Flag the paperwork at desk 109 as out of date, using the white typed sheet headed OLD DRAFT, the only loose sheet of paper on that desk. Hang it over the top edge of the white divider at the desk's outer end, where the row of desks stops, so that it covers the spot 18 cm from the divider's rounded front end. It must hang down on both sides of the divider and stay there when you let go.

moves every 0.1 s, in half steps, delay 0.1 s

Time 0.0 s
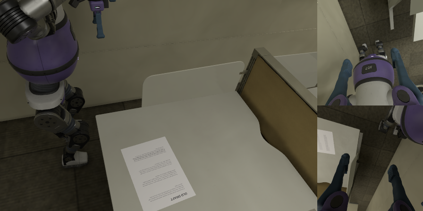C547 R450634478500600500470500595100e404594413 L452631554500600500530500405100e417589625

hold
R501500499500502500500
R510498496504508499500
R523496493509516498500
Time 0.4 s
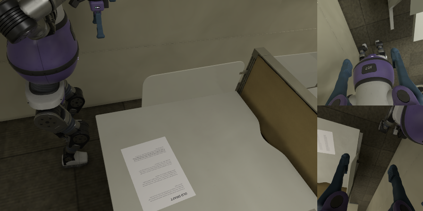C547 R450634478500600500471500596100e404594413 L452631554500600500530500405100e417589625

R539494486513528496500
R553494478519540497500e498520489
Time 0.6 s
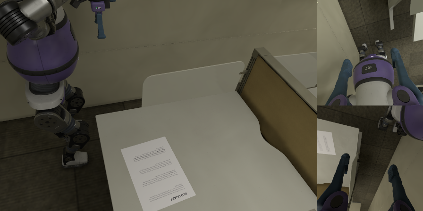C547 R452633477501600503477497597100e405596413 L452631554500600500530500405100e417589625

R568496470523552495500e498526486
R581500456527562497500e501536483
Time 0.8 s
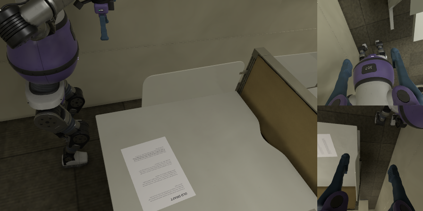C547 R458632475503599510491490599100e404598411 L452631554500600500530500405100e417589625

R592504440530570497500
R600516425531578501500
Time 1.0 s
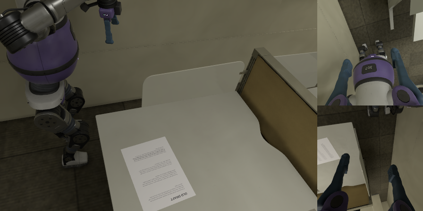C547 R467632470507598519515480597100e405602409 L452631554500600500530500405100e417589625

R605530410531586504500
R607546394529590508500e511552485
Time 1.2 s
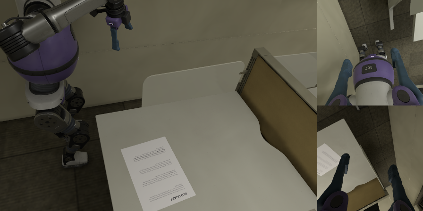C547 R478634462514595528543469585100e405607407 L452631554500600500530500405100e417589625

R602564383529592511500e515560487
R595586375528594515500e519558491
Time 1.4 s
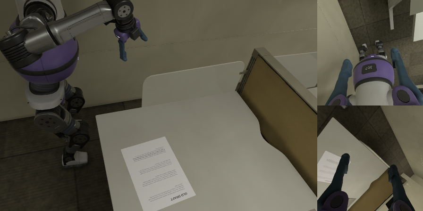C547 R490638450521592533569462561100e407613406 L452631554500600500530500405100e417589625

R584602372523594519500e523554495
R572616372519594521500e526552498
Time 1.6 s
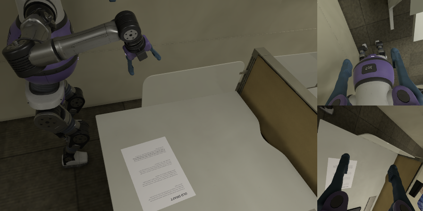C547 R500648436528589535588462528100e409620405 L452631554500600500530500405100e417589625

R558624377513590520500e525550501
R542626383508584520500e528544504
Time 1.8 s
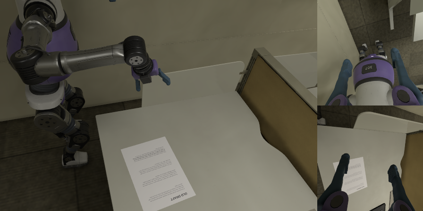C547 R509661422532589532595469492100e412626404 L452631554500600500530500405100e417589625

R529624389503578519500
R519616399499572517500
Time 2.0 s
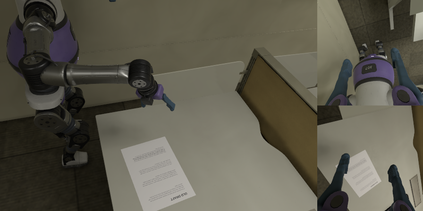C547 R513675409533591525589478461100e416632405 L452631554500600500530500405100e417589625

R508604408497566514500e528532510
R502588419492558512500e525524510
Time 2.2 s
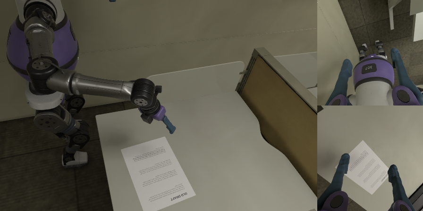C547 R516688398532593516576484437100e420636406 L452631554500600500530500405100e417589625

R499572431490550509500e525518510
R497556443490540507500e521514508
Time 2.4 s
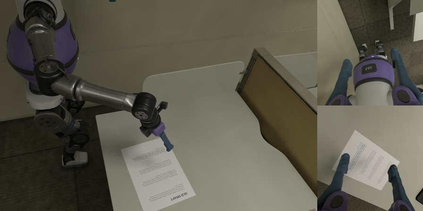C547 R516698388530595507561487422100e423639408 L452631554500600500530500405100e417588625

R495542453491532505500e518510508
R497528464493522504500e514506509
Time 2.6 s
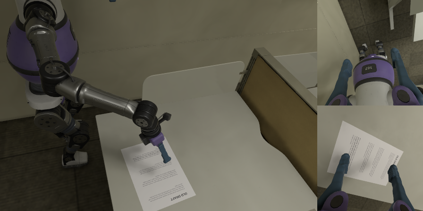C547 R516705382528596500548485414100e425641409 L452631554500600500530500405100e417589625

R497516476494514503500
R499508490
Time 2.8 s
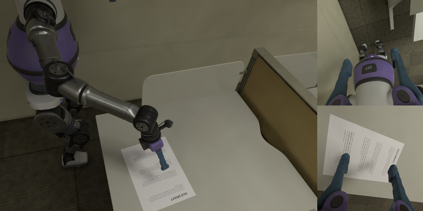C547 R515708378526596495540484410100e427642410 L452631554500600500530500405100e417589625

R499502496497502500500
R500500500
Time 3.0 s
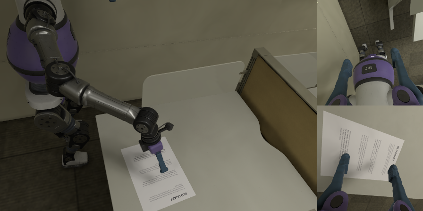C547 R515709376526596493538483409100e428642410 L452631554500600500530500405100e417589625

hold
hold
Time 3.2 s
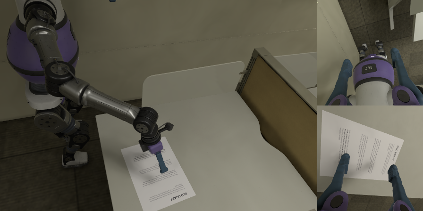C547 R515709376526596492538482409100e427642410 L452631554500600500530500405100e417589625

R499514499500500500494
R499530499500500500482
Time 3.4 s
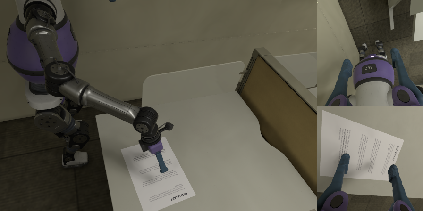C547 R515709376526596492538482409100e427642410 L452631554500600500530500405100e417589625

R499548499
R499558499500502500481
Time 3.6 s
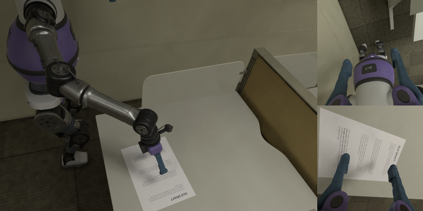C547 R515712376526596492538482409094e428643411 L452631554500600500530500405100e417589625

R499556499
R499546499
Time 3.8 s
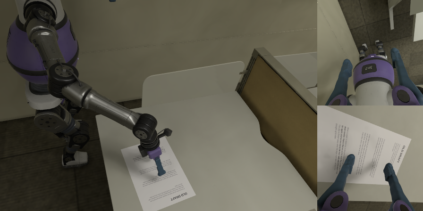C547 R515719376526596492537482409075e429646412 L452631554500600500530500405100e417589625

R499536499
R499528499
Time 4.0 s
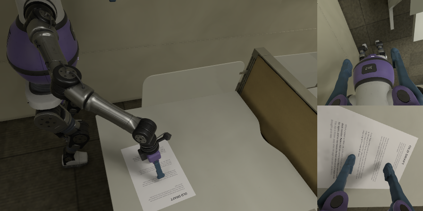C547 R514724376526596492537482409075e431648413 L452631554500600500530500405100e417589625

R500516500
hold
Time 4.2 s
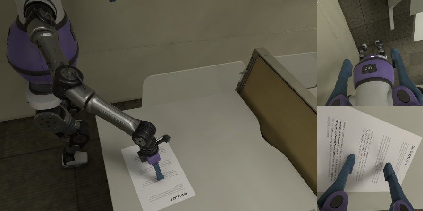C547 R514726376526596492537483409075e432649414 L452631554500600500530500405100e417589625

hold
R495514518507498505500
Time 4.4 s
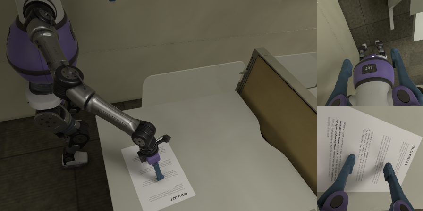C547 R514726376526596492536483408075e432649414 L452631554500600500530500405100e417589625

R487514536515498508500
R485514546519498509500
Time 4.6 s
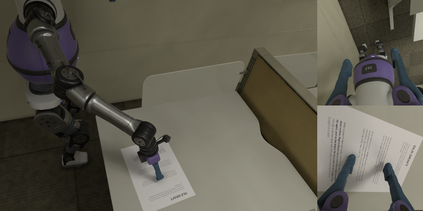C547 R514727377525597495537486408074e432649414 L452631554500600500530500405100e417589625

R485514543519500509500
R490512528513500505500
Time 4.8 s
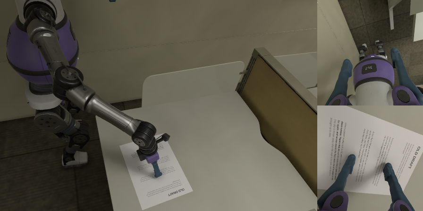C547 R512728381521598502538494408074e432649414 L452631554500600500530500405100e417589625

hold
hold
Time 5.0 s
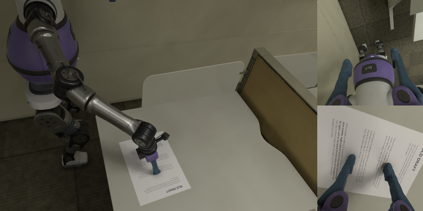C547 R511728384520598507537500407074e432650414 L452631554500600500530500405100e417589625

R500506506
R500506506501498501494
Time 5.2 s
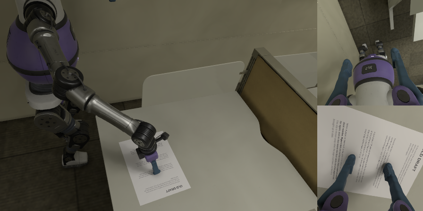C547 R511728384520598508537500407074e432650414 L452631554500600500530500405100e417589625

R498506507
R498506507500500500490
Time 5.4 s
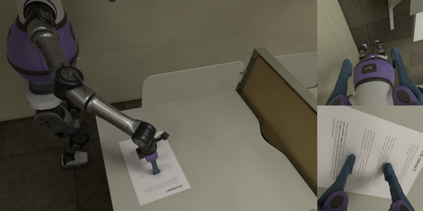C547 R511728384520598508538500407074e432650414 L452631554500600500530500405100e417589625

R498506507500500500490
R498506504501500501490
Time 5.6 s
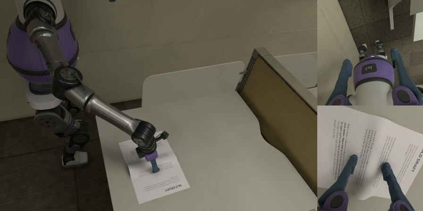C547 R510728385520598508538500407062e431649413 L452631554500600500530500405100e417589625

R500506503501500501490
R501506504500500500490
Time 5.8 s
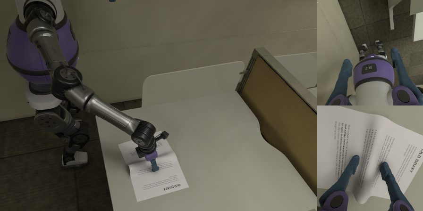C547 R510728385520598508537500407052e431649413 L452631554500600500530500405100e417589625

R500508506500498500490
R500508506501498501490
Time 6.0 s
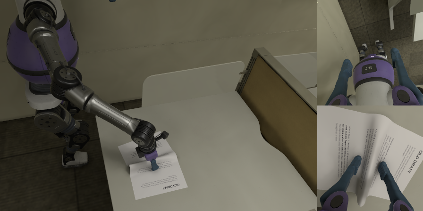C547 R510728385520598508537500407042e430649413 L452631554500600500530500405100e417589625

R498508504501500501490
R498510504500500500490
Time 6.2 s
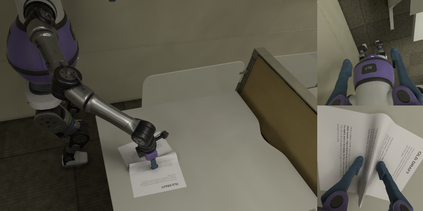C547 R510728386520598508538500407033e431649413 L452631554500600500530500405100e417589625

R497510506500500500490
R497512506501500501490
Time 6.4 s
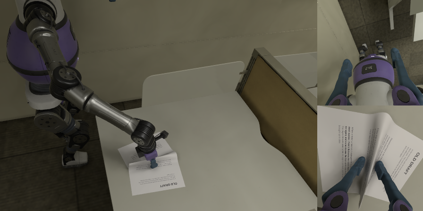C547 R510728386520598508538499407024e430649413 L452631554500600500530500405100e417589625

R500512503501500501490
R500512503500500503491
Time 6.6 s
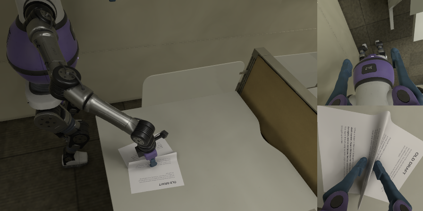C547 R510728386520598508537500407014e430649412 L452631554500600500530500405100e417589625

R498510504501498501493
R498510504501498501495
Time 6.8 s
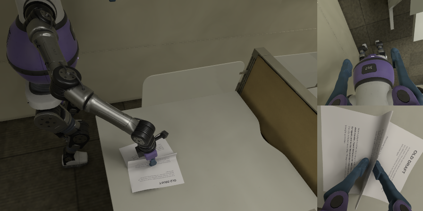C547 R510729386519598508537500407005e430649413 L452631554500600500530500405100e417589625

R500508503
R500508503500500500500
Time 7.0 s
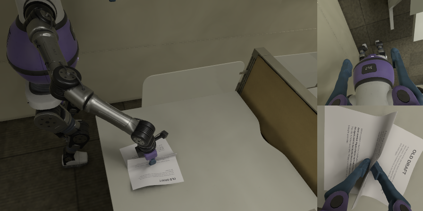C547 R510729387519598508538500407002e430649413 L452631554500600500530500405100e417589625

hold
hold
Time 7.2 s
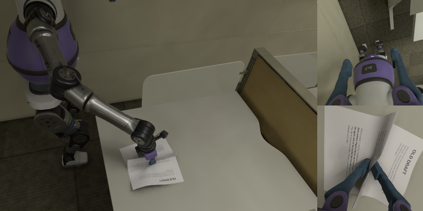C547 R510729387520598508538500407002e430649412 L452631554500600500530500405100e417589625

hold
R501492507
R502472511
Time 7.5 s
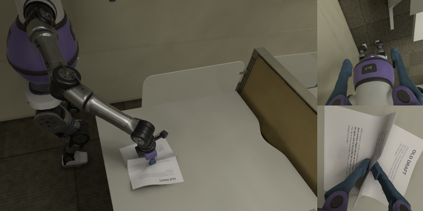C547 R510729387520598508538500407002e430649412 L452631554500600500530500405100e417589625

R505442514500502500500
R506418519
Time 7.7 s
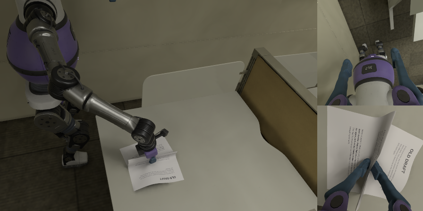C547 R510726388519598508538500407002e429647411 L452631554500600500530500405100e417589625

R506404522
R509400524
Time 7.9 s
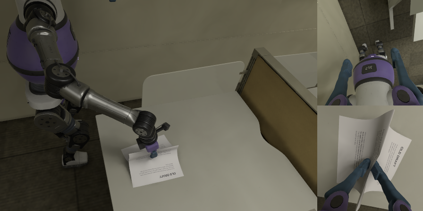C547 R511717390520598507537500407002e426643410 L452631554500600500530500405100e417589625

R509400524501502501500
R507400526
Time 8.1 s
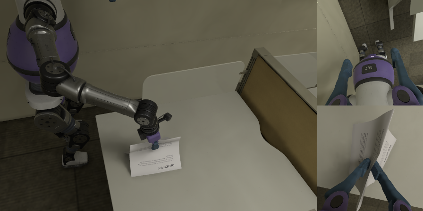C547 R512706393520598507537499407002e424640408 L452631554500600500530500405100e417589625

R510400529500502500500
R513402535500502500500
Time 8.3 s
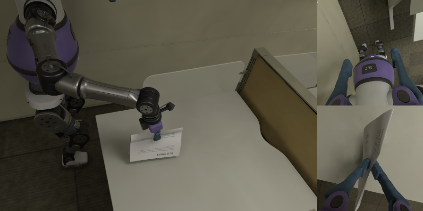C547 R513694395519598507536500407001e423638408 L452631554500600500530500405100e417589625

R515406543
R516410550501502501500
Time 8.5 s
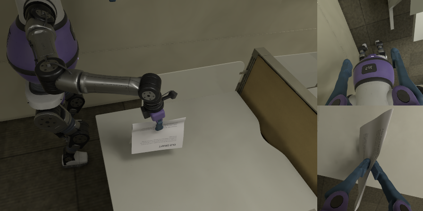C547 R514683399520598507535500406002e424637408 L452631554500600500530500405100e417589625

R519416559
R521424565500502500500
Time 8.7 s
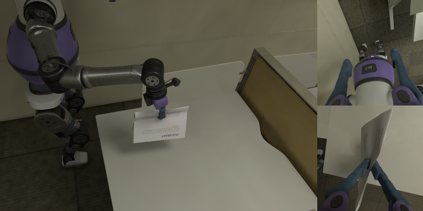C547 R516673405520598507534500406002e427637410 L452631554500600500530500405100e417589625

R524432573
R525440580e547490528
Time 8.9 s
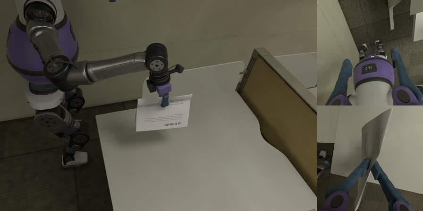C547 R518664412520598507534500406002e432637412 L452631554500600500530500405100e417589625

R529448588500502500500e551488532
R531456591e554492538
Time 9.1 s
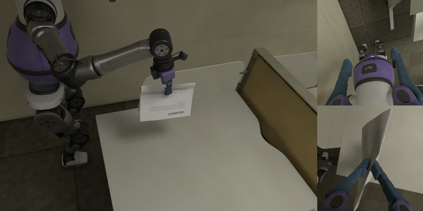C547 R521657421520598507533500406002e437636416 L452631554500600500530500405100e417589625

R533466595500502500500e553494543
R531474596e547492546
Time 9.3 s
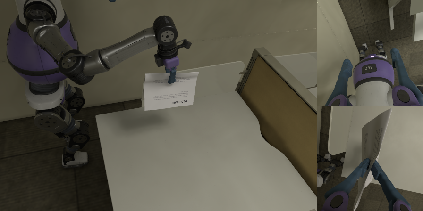C547 R524652431520598507532500405002e443635420 L452631554500600500530500405100e417589625

R531482599501502501500e547488549
R531486599e549492553
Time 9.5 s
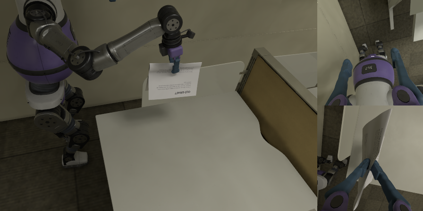C547 R527649442520598506532500405002e448634425 L452631554500600500530500405100e417589625

R532488601500502500500e547490557
R531492599e543490559
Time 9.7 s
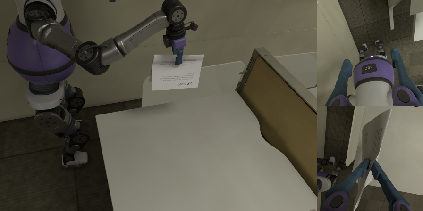C547 R531647453519598507531500405002e454633431 L452631554500600500530500405100e417589625

R530490592e533484554
R527490583e527478551
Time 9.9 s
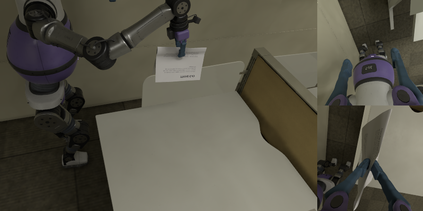C547 R535646465519598506530500405002e459632438 L452631554500600500530500405100e417589625

R521492565501502499500e521482541
R514496542
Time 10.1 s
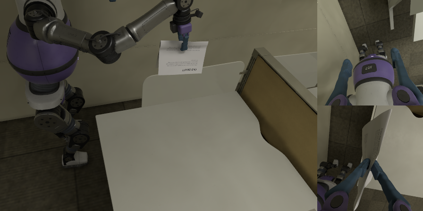C547 R538645474519598506530500405002e462629444 L452631554500600500530500405100e417589625

R506498519
hold
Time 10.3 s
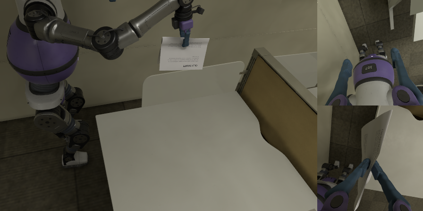C547 R539644479520598506529500404002e464628447 L452631554500600500530500405100e417589625

R500500500
R500500500
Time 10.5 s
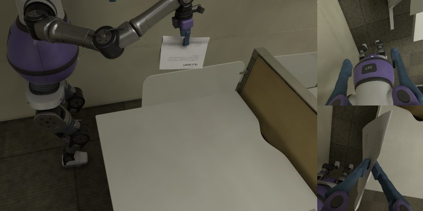C547 R539644480520598506529500404002e464628448 L452631554500600500530500405100e417589625

hold
hold
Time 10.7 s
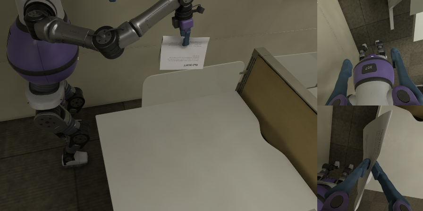C547 R539644480520598506529500404002e464628448 L452631554500600500530500405100e417589625

hold
hold
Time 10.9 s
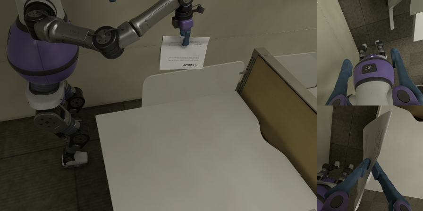C547 R539644480520598506529500404002e464628448 L452631554500600500530500405100e417589625

hold
hold
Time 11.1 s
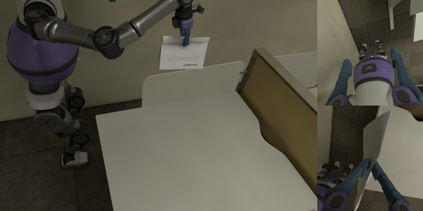C547 R539644480520598507529500404002e464628448 L452631554500600500530500405100e417589625

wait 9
R500520500
R500542500
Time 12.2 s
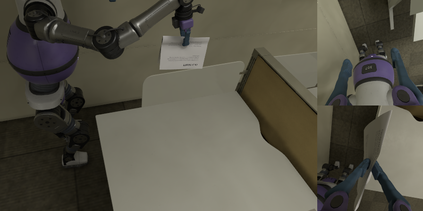C547 R539644480520598506529500404002e464628448 L452631554500600500530500405100e417589625

R500562500
R500574500
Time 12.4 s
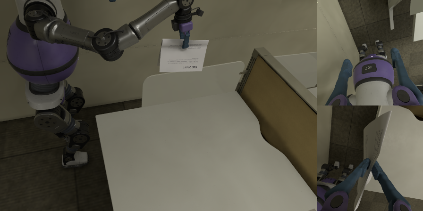C547 R539649480520598506529500404002e463631446 L452631554500600500530500405100e417589625

R501578499
R501578499
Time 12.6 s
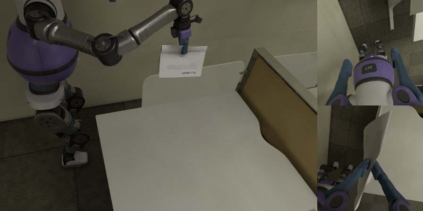C547 R539657480520598506529500404002e462635444 L452631554500600500530500405100e417589625

R500576497
R499570499
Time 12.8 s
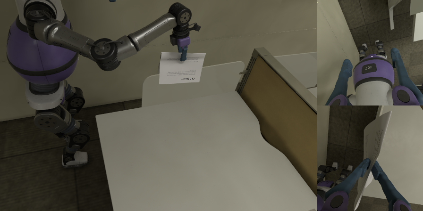C547 R540666480520598506529500404002e461639442 L452631554500600500530500405100e417589625

R500556500
R500538500
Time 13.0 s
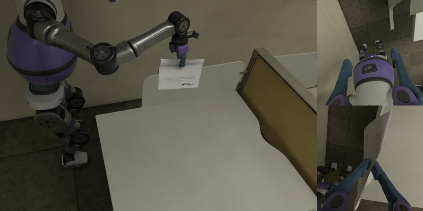C547 R539674480520598506529500404002e460642441 L452631554500600500530500405100e417589625

R500520500
hold
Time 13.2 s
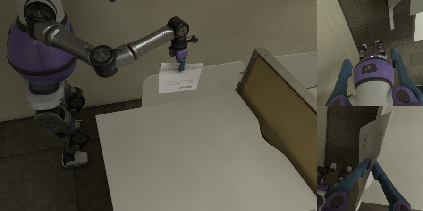C547 R540678480520598506530500404002e460644440 L452631554500600500530500405100e417589625

hold
hold
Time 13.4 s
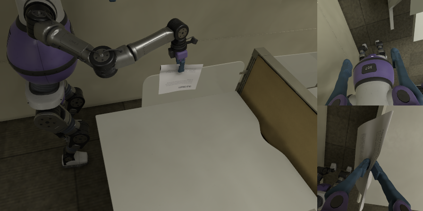C547 R540679479520598506530500404002e460644440 L452631554500600500530500405100e417589625

hold
hold
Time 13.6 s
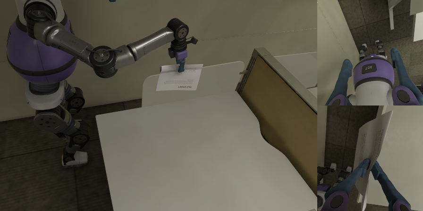C547 R540679479520598506530500404002e460644440 L452631554500600500530500405100e417589625

hold
hold
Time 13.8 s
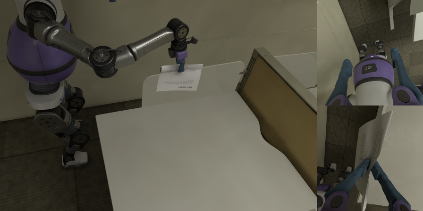C547 R540679479520598506530500404002e460644440 L452631554500600500530500405100e417589625

hold
hold
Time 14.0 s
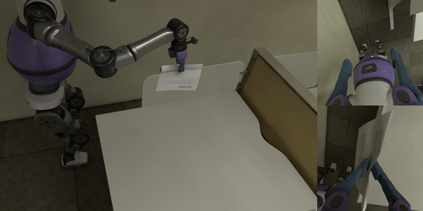C547 R540679479520598506530500404002e460644440 L452631554500600500530500405100e417589625

R500502500500500500513
R500502500500500500538
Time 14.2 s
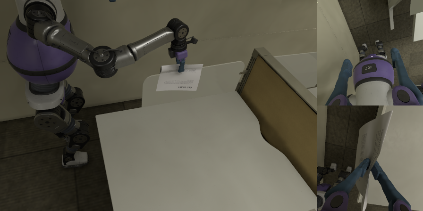C547 R540679479520598506530500404002e460644440 L452631554500600500530500405100e417589625

hold
R500496500500500500540
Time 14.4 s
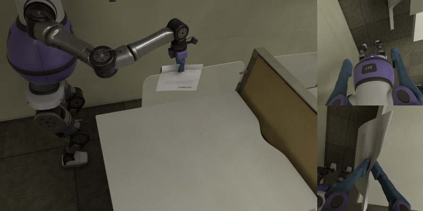C547 R540679479520598506530500404004e459644440 L452631554500600500530500405100e417589625

R499482499500500500528
R496464498500500497527
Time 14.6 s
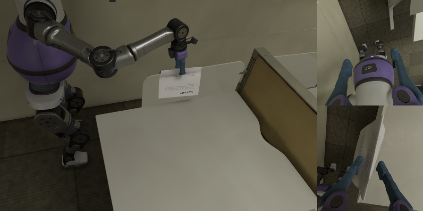C547 R540679479520598506530500404044e460644440 L452631554500600500530500405100e417589625

R492444497
R486430497502500496523
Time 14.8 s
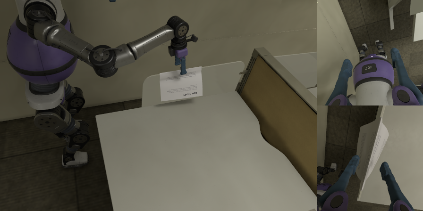C547 R539675479521598507530500404066e459643440 L452631554500600500530500405100e417589625

R475426493502500493500
R461430487502500493510
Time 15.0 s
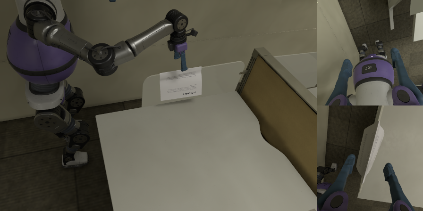C547 R538667479522597507530500404085e459640439 L452631554500600500530500405100e417589625

R446438482502500493500
R433446480502500493503
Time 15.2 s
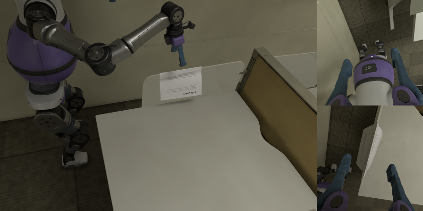C547 R533659478526596508529500404095e457638435 L452631554500600500530500405100e417589625

R429454478503500494500
R434464479503500494500
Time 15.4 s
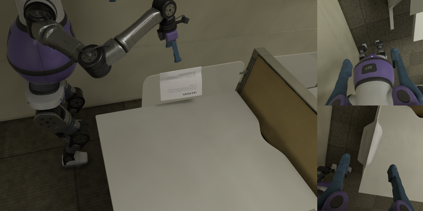C547 R526653475529595508529499404098e452637429 L452631554500600500530500405100e417589625

R450476484502500496500
R465482489503500497500
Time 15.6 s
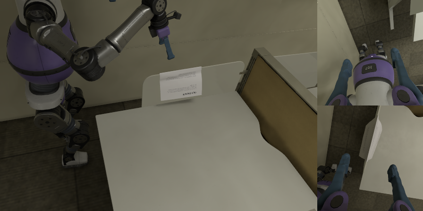C547 R519649473532594509529499404098e447637424 L452631554500600500530500405100e417589625

R482492495
hold
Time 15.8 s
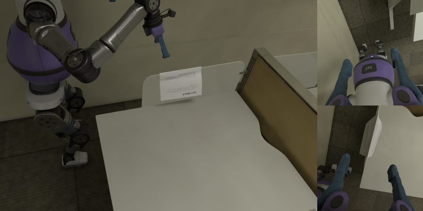C547 R514647471533594510529500404098e444636421 L452631554500600500530500405100e417589625

hold
R501500501
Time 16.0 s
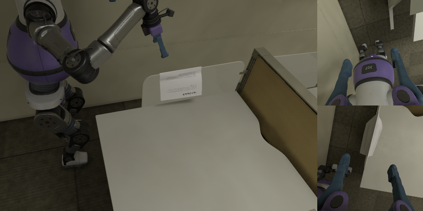C547 R514646471533594510529500404098e444636421 L452631554500600500530500405100e417589625

hold
hold
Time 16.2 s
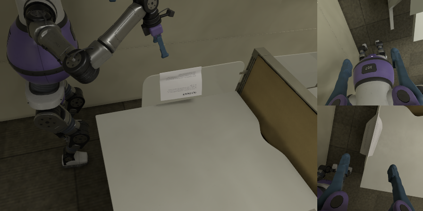C547 R514646471533594510529500404098e444636421 L452631554500600500530500405100e417589625

hold
hold
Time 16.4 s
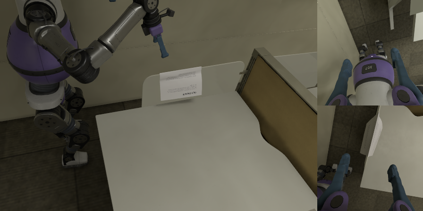C547 R514646471533594510529500404098e444636421 L452631554500600500530500405100e417589625

hold
hold
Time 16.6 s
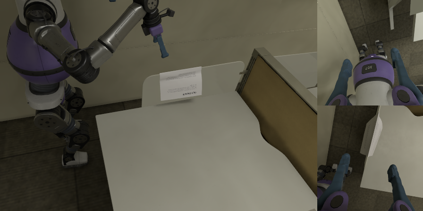C547 R514646471533594510529500404098e444636421 L452631554500600500530500405100e417589625

hold
hold
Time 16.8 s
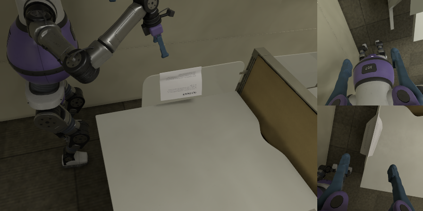C547 R514646471533594510529500404098e444636421 L452631554500600500530500405100e417589625

hold
hold
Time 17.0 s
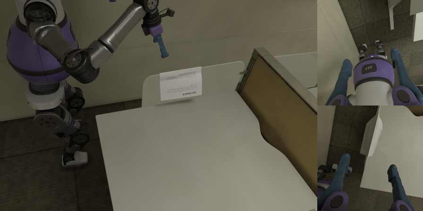C547 R514646471533594510529500404098e444636421 L452631554500600500530500405100e417589625

done
